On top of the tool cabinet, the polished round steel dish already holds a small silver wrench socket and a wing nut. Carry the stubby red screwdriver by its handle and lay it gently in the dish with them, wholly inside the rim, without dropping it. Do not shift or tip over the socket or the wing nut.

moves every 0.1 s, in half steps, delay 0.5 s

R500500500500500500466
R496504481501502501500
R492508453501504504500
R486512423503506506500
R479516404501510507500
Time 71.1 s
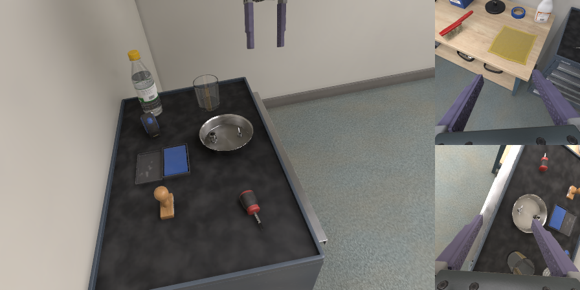C545 R520579409496590456414475456080e573526460 L624558283439568459438492578080e655540358

R477518393503510509500
R479518392503510509500
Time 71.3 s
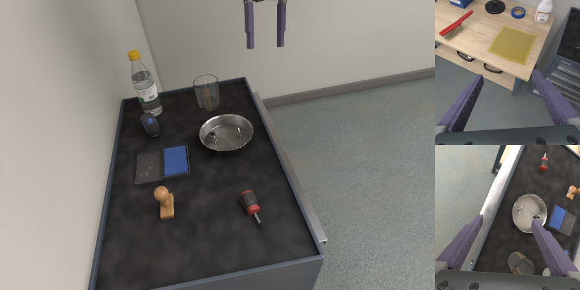C545 R520579409496590456414475457080e573526460 L624558283439568459438492578080e655540358

R479516392503510509500
R479518392503512509500
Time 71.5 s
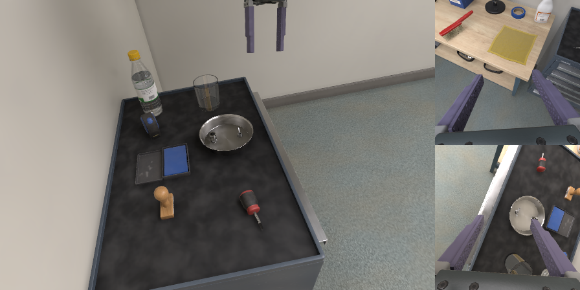C545 R519580403494590457413474458072e572527458 L624558283439568459438492578080e655540358

R479518392503510509500
R477516393503510509500
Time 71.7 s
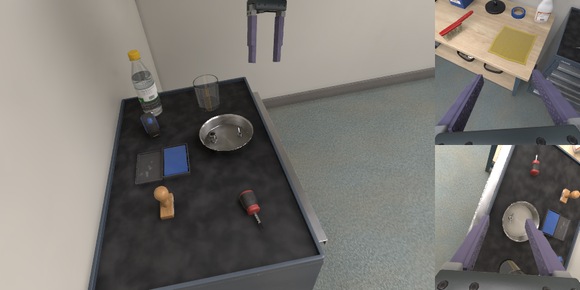C545 R517582393490590458412472461054e569532452 L624558283439568459438492578080e655540358

R477516393503510509500
R480518393503510509500
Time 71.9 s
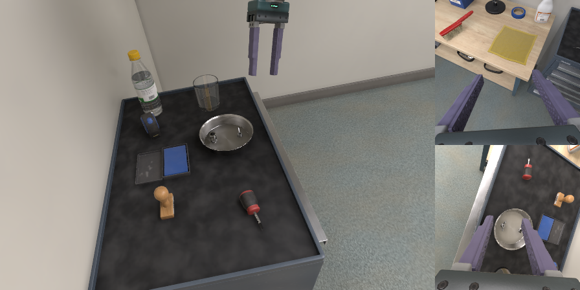C545 R515584382486590459412470463046e566536444 L624558283439568459438492578080e655540358

R481516400503510509500
R482514410501508507500
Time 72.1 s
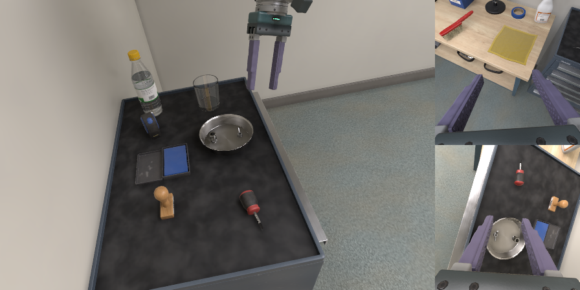C545 R514585374483590460412468466046e564540435 L624558283439568459438492578080e655540358

R487510439501506504500e481488450
R494506470
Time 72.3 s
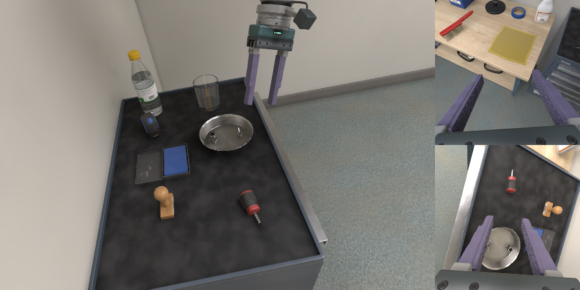C545 R511588360478590462411466469046e562541425 L624558283439568459438492578080e655540358

hold
hold
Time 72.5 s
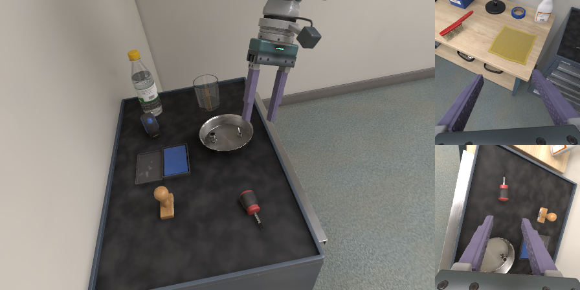C545 R509589349474590464411463472046e560541415 L624558283439568459438492578080e655540358

hold
hold
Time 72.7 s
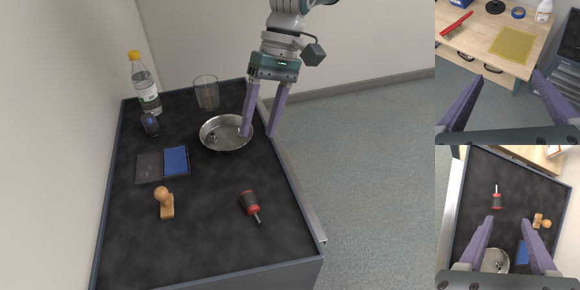C545 R507591341471589465412462474046e559540407 L624558283439568459438492578080e655540358

R500502500
R499502501
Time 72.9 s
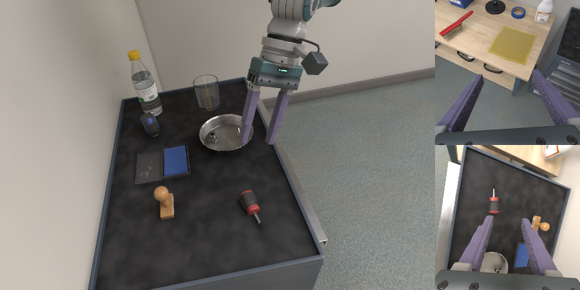C545 R507591339471589466411461474046e557539404 L624558283439568459438492578080e655540358

R499502501
hold
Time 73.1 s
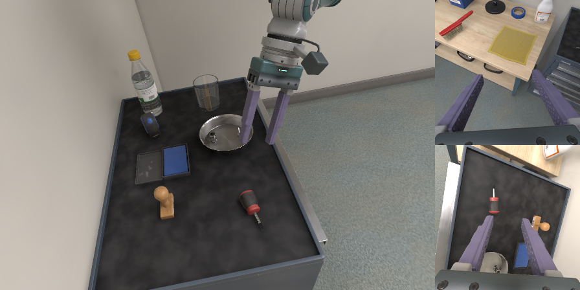C545 R507591339471589466411461474046e557539404 L624558283439568459438492578080e655540358

hold
R500502500 L500502500
R500510500e501510501 L500510500e500510500
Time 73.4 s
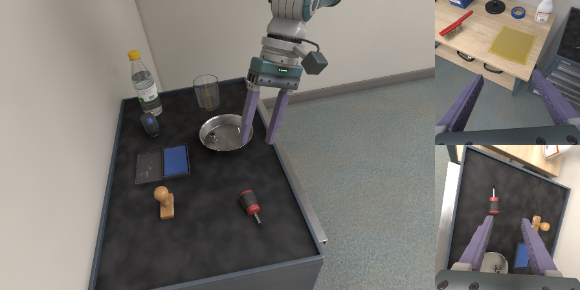C545 R507591339471589466411461474046e557539404 L624558283439568459438492578080e655540358

R500524500e501526501 L500524500e500524500
R501542501e501540501 L500542500e500540500
R500554500e501546501 L500554500e498546504
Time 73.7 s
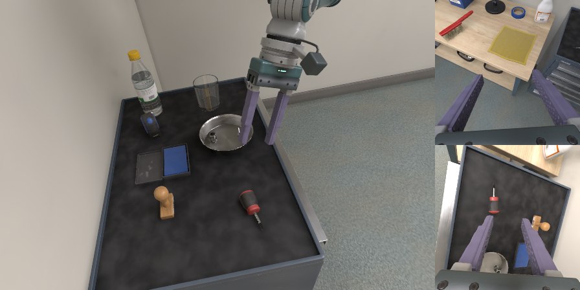C545 R507591339471589466411461474046e557539404 L624558283439568459438492578080e655540358

R500556500e500546500 L500556500e498546504
R500550500e500544500 L500550500e500544503
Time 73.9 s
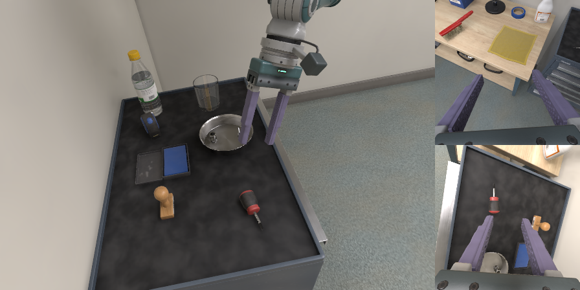C545 R507592339471589466411461474046e557539404 L624558283439568459438492578080e655540358

R500544500e501544501 L500544500e500544500
R500544500e501544501 L500544500e500544500
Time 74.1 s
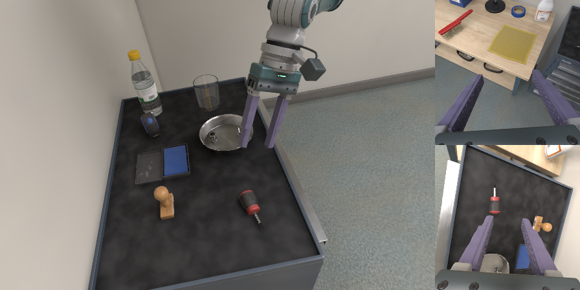C545 R507595339471589466411461474046e557541404 L624561283439568459438492578080e655542358

R500542500e500544500 L500542500e500544500
R500540500e500544500 L500540500e500544500
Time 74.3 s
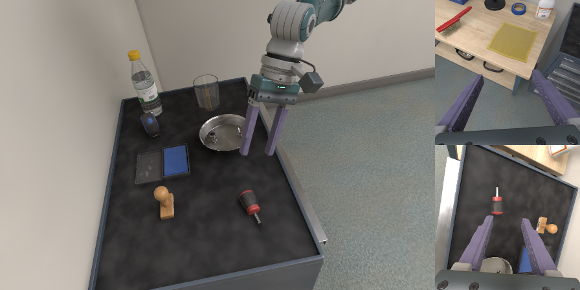C545 R507601339471589466411461474046e557546404 L624567283439568459438492578080e655547358

R500530500e500544500 L500532500e502544496
R500516500e500530500 L500516500e503528494
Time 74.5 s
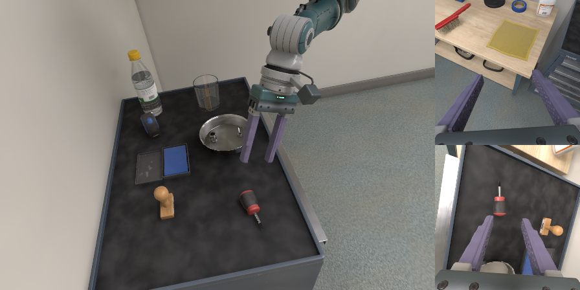C545 R507605339471589466411461474046e557550404 L624572283439568459438492578080e655551358

Le502512496
hold
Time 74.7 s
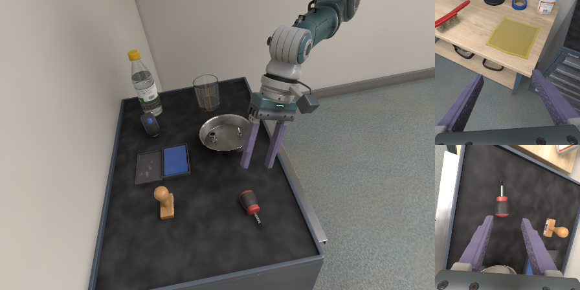C545 R507610339471589466411461474046e557554404 L624576283439568459438492578080e655556358

hold
R493524496501498501500
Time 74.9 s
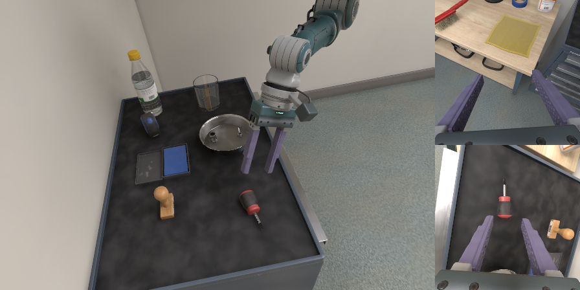C545 R507614339471589466411461474046e557559404 L624580283439568459438492578080e655560358

R488546490501496504500
R482558487501494504500
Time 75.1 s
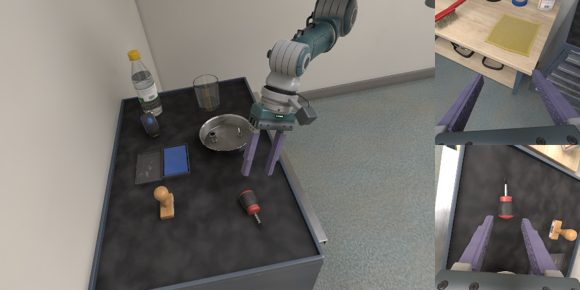C545 R507615339471589466411461474046e557563404 L624581283439568459438492578080e655564358

R484556485
R484548485500496500500
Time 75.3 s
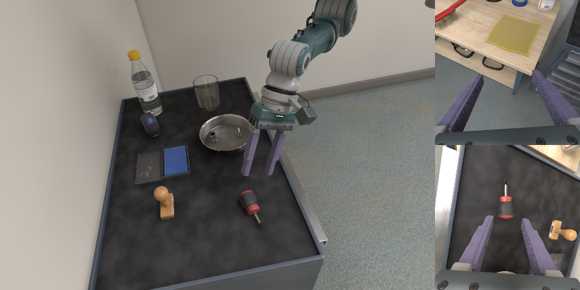C545 R507615339471589466411461474046e557563404 L624581283439568459438492578080e655564358

R488540487
R490528490
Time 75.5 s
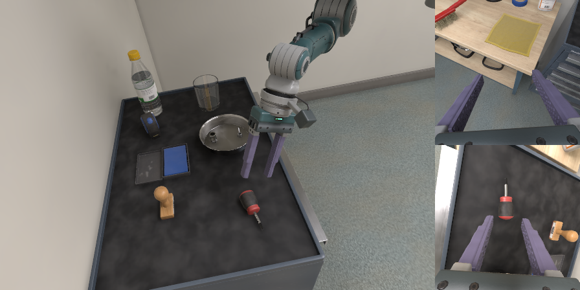C545 R506618339471589466412461473046e557562404 L624581283439568459438492578080e655564358

R495520491
hold
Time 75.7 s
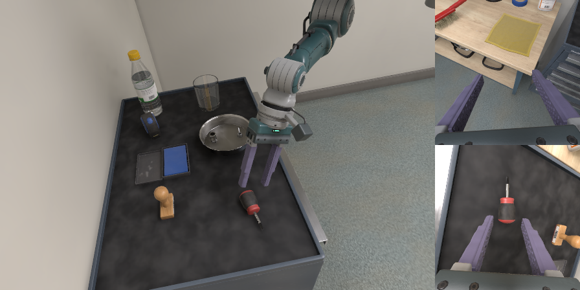C545 R504624337470589466413460472046e555562403 L624581283439568459438492578080e655564358

hold
hold
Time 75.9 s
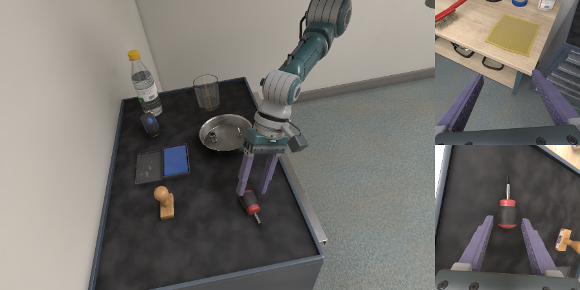C545 R503628336471589466413460471046e552561400 L624581283439568459438492578080e655564358

hold
R500502500
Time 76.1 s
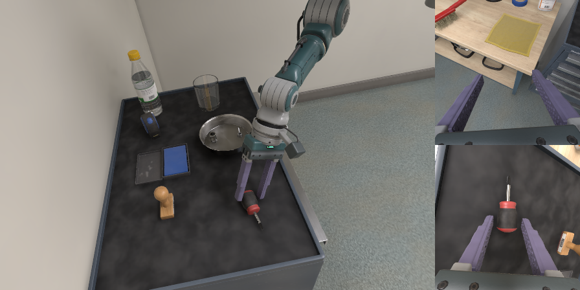C545 R502631335471589465413460470046e550559398 L624581283439568459438492578080e655564358

R500502500500500500460
R500500500500500500460
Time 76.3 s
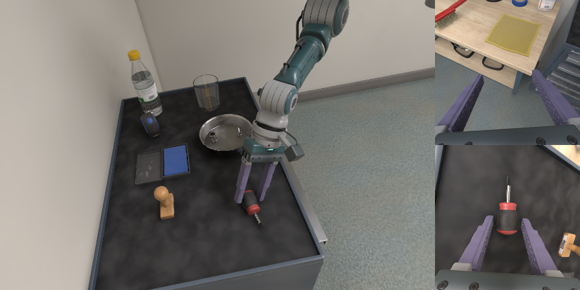C545 R501632334471589465413460470046e550559397 L624581283439568459438492578080e655564358

R500500500500500500460
hold
R500500500500500500460
hold
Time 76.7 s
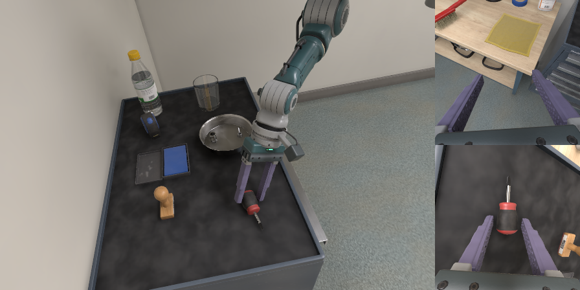C545 R502632334471589465413460470046e550559397 L624581283439568459438492578080e655564358

R497484506
R495454515
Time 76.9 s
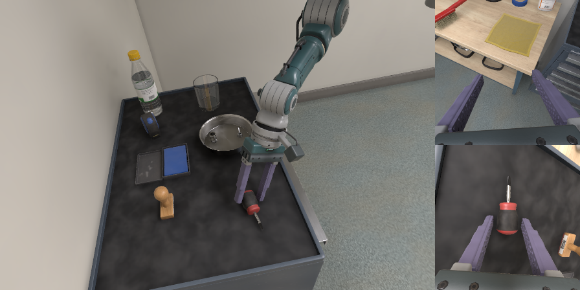C545 R501632334471589465413460470046e550559397 L624581283439568459438492578080e655564358

R492430532
R488416552500502497500e511518553
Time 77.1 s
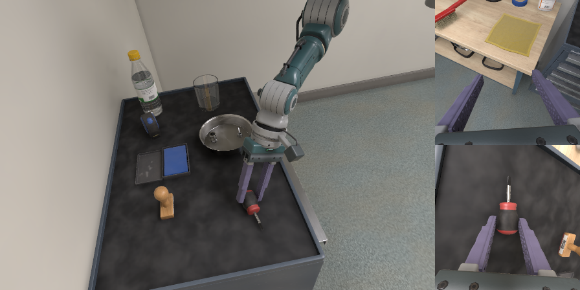C545 R501632334471589465413460470036e549559397 L624581283439568459438492578080e655564358

R483428576e501516562
R477454598502502496500
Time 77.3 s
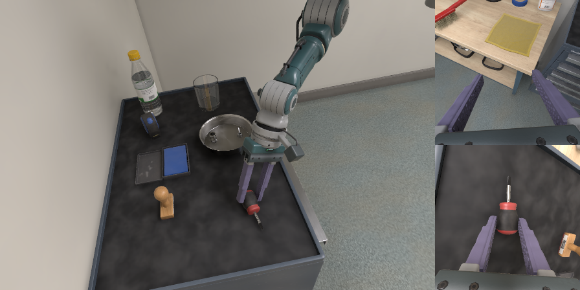C545 R502632334471589465413460470035e550559397 L624581283439568459438492578080e655564358

R473480612
R472494616502502496500
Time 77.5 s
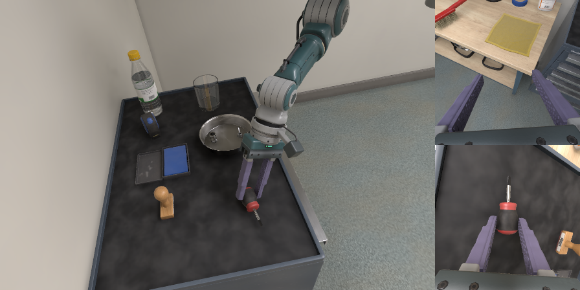C545 R501628336471589465413460470035e551560399 L624581283439568459438492578080e655564358

R472498616
R473500615503502497500
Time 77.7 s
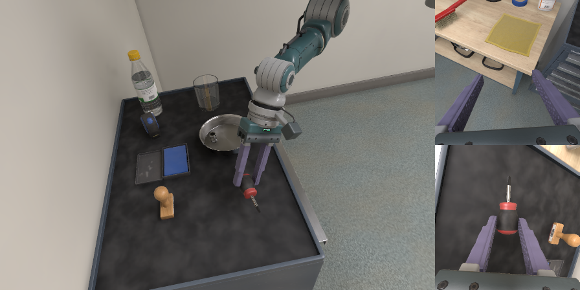C545 R500620340471589465413460471035e552562404 L624581283439568459438492578080e655564358

R472504616503500497500
R473512609502500496500
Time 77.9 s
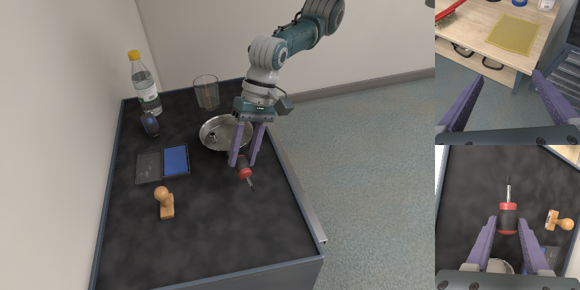C545 R498615349472590466412462471035e552563411 L624581283439568459438492578080e655564358

R475518594
R483522573501502499500
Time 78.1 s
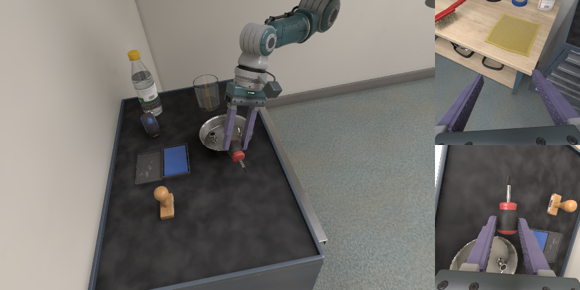C545 R495614361473590466412463472035e552564419 L624581283439568459438492578080e655564358

R490518548501502499500
R495510524
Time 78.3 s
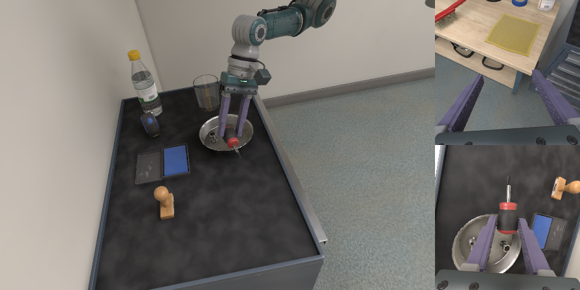C545 R492614373474590467411464472035e552563427 L624581283439568459438492578080e655564358

R497502506
hold
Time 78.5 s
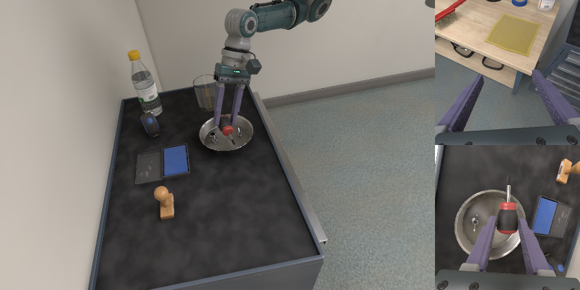C545 R490614384475591467411465471035e551562434 L624581283439568459438492578080e655564358

hold
hold
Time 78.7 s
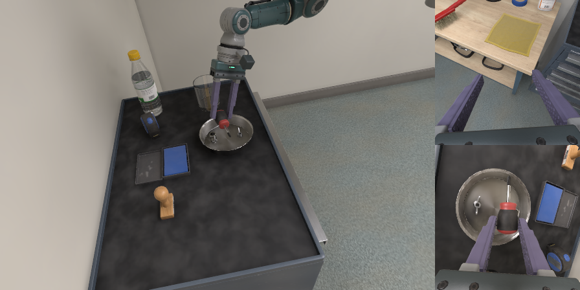C545 R488617392476591467410466472035e551561438 L624581283439568459438492578080e655564358

hold
R500500497
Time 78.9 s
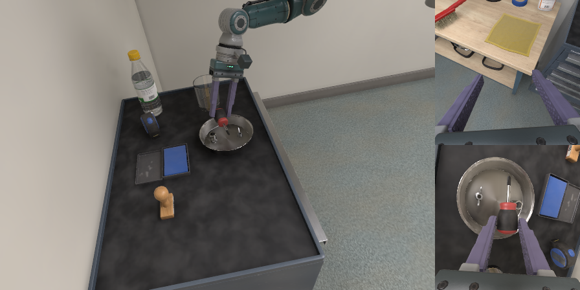C545 R487618395476591467410466472035e551561439 L624581283439568459438492578080e655564358

R502500496
hold
hold
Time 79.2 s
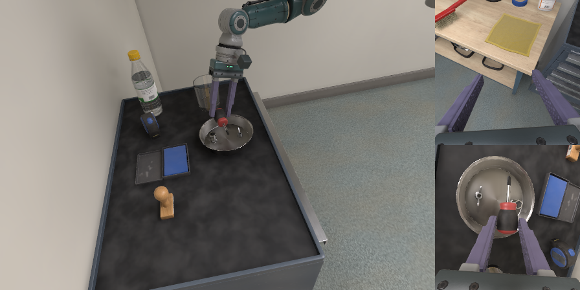C545 R487618395476591468410466472035e551561439 L624581283439568459438492578080e655564358

hold
R500514503
R503530506
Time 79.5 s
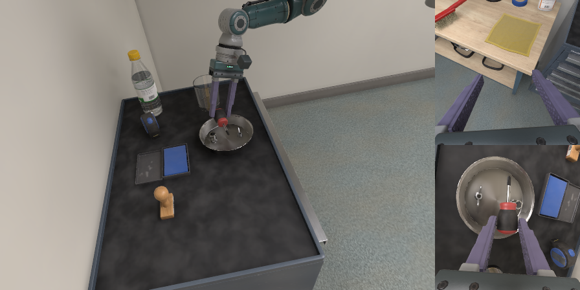C545 R487618394476591468410466472035e551561439 L624581283439568459438492578080e655564358

R504538504
R503534503
R500526500
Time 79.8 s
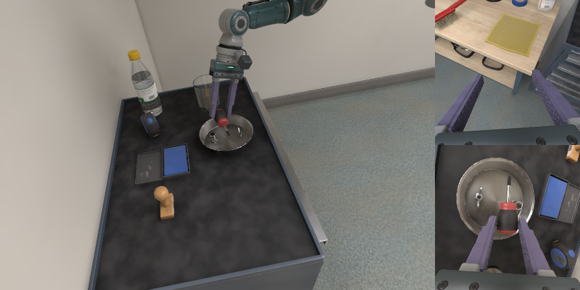C545 R487618394476591468410466472035e551561439 L624581283439568459438492578080e655564358

R500520500
R500516500
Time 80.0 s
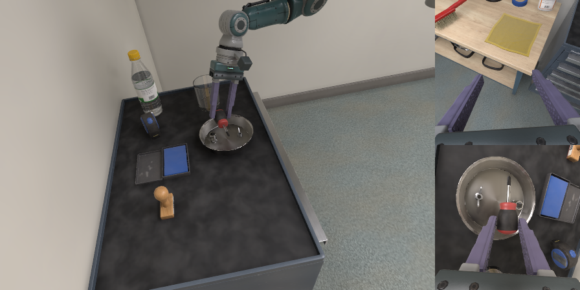C545 R487620394476591468410466472035e551561439 L624581283439568459438492578080e655564358

R500512500
hold
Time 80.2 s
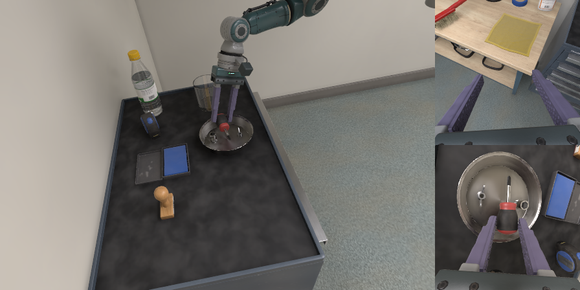C545 R487624395476591468410466472035e552561438 L624581283439568459438492578080e655564358

hold
hold
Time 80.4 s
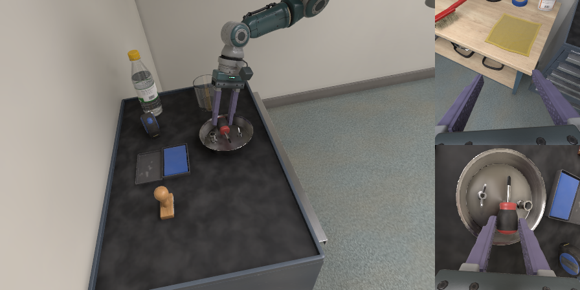C545 R487626395476591468410466472035e552561437 L624581283439568459438492578080e655564358

hold
hold
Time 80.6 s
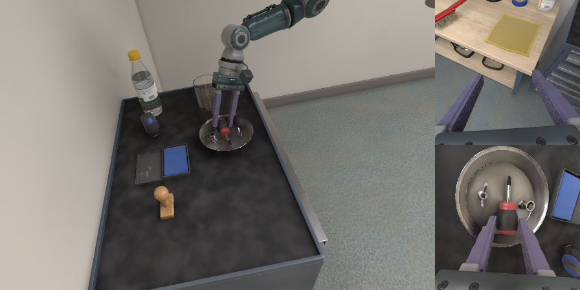C545 R487627395476591468410466472035e552561437 L624581283439568459438492578080e655564358

hold
R500498503
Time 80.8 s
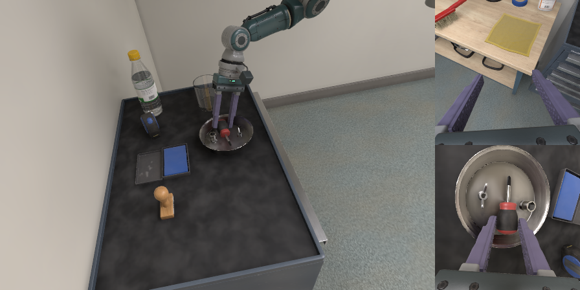C545 R487628395476591468410466472035e551562437 L624581283439568459438492578080e655564358

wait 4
R499502499
hold
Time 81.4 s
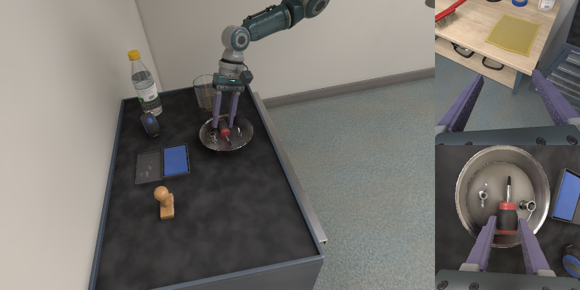C545 R487628395476591468410466472035e552562437 L624581283439568459438492578080e655564358

R500504500
R500504500
R500500500
hold
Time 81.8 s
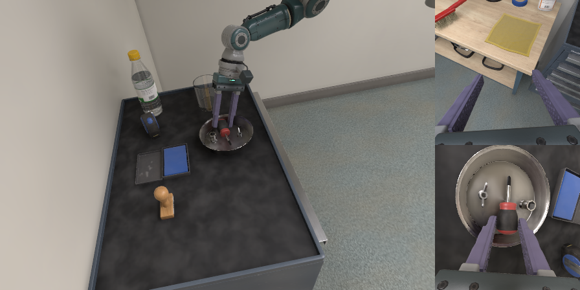C545 R487628395476591468410466472035e552561437 L624581283439568459438492578080e655564358

hold
hold
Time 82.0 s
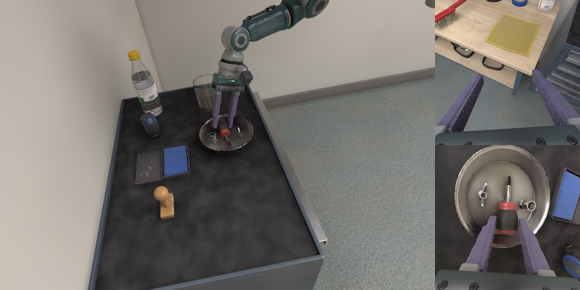C545 R487628395476591467410466472035e551562437 L624581283439568459438492578080e655564358

hold
hold
R500500500500500500510
R500500500501500499509
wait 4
R501498501
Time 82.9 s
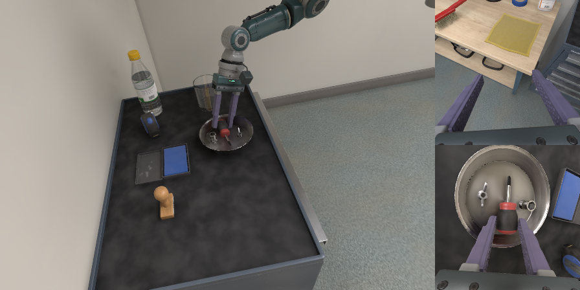C545 R487628395476591468410466472035e551562437 L624581283439568459438492578080e655564358

R505484506
R510468510
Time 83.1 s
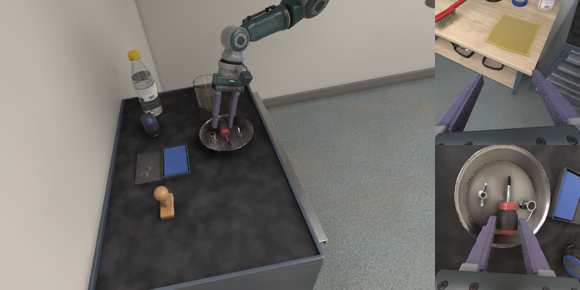C545 R487628395476592468410467472037e551562436 L624581283439568459438492578080e655564358

R516446518
R523432522
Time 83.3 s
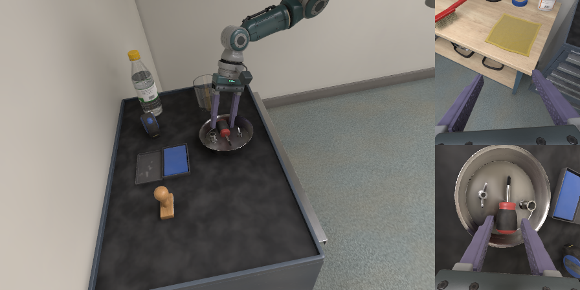C545 R487628395476592468410467472044e551562436 L624581283439568459438492578080e655564358

R535422522
R542420519
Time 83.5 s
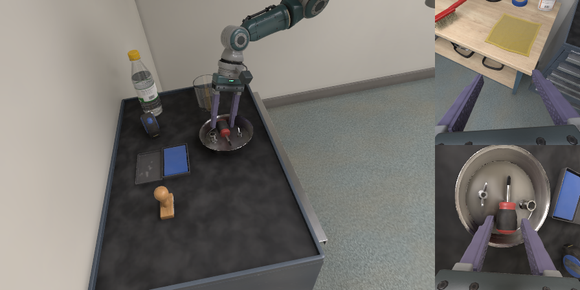C545 R487628395476592468410467472044e551562436 L624581283439568459438492578080e655564358

R545426516
R539438513
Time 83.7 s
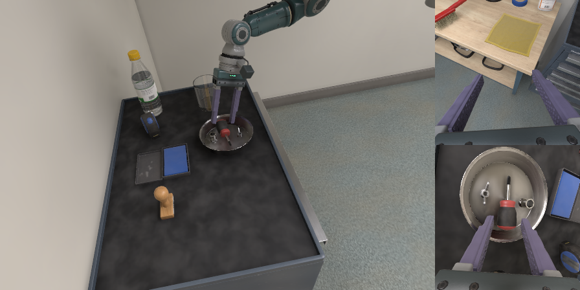C545 R488625396476592468410467472044e552561438 L624581283439568459438492578080e655564358

R525464507
hold
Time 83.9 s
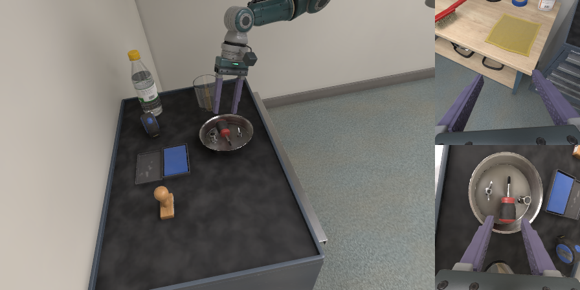C545 R491616399476592468410467472044e555561441 L624581283439568459438492578080e655564358

hold
R500500500
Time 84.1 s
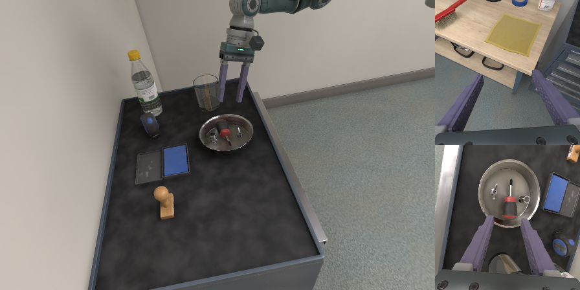C545 R496608401476592468410467472044e558560445 L624581283439568459438492578080e655564358

hold
hold
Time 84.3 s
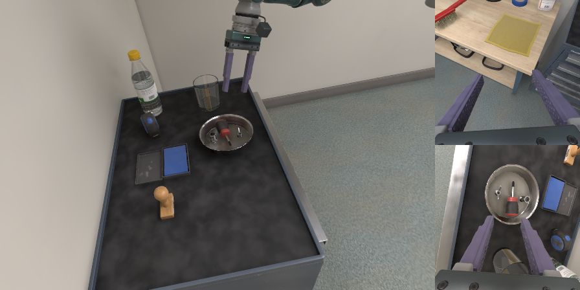C545 R499603402476592468410467472044e561559447 L624581283439568459438492578080e655564358

hold
hold
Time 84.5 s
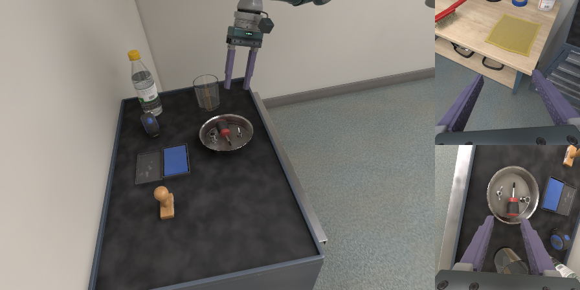C545 R500602402476592468410467472044e561558448 L624581283439568459438492578080e655564358

hold
hold
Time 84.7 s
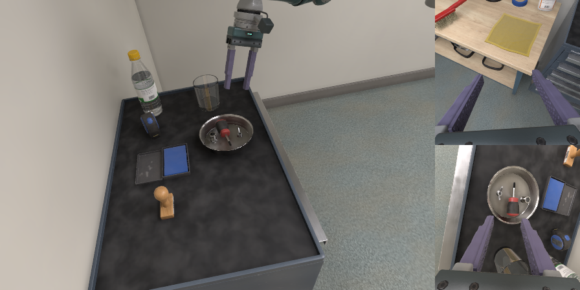C545 R500602402476592468410467472044e561558448 L624581283439568459438492578080e655564358

hold
hold
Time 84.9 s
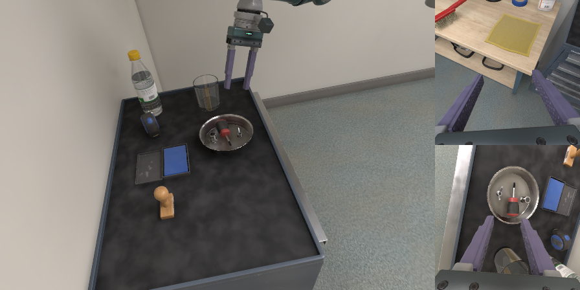C545 R500602402476592468410467472044e561558448 L624581283439568459438492578080e655564358

hold
hold
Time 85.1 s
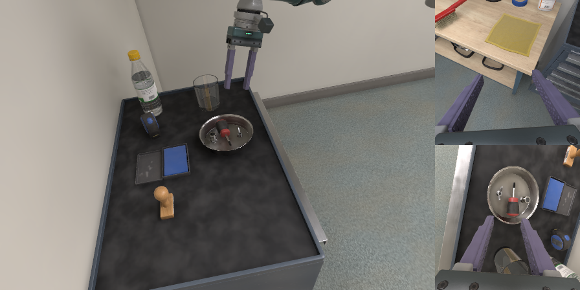C545 R500602402476592468410467472044e561558448 L624581283439568459438492578080e655564358

done
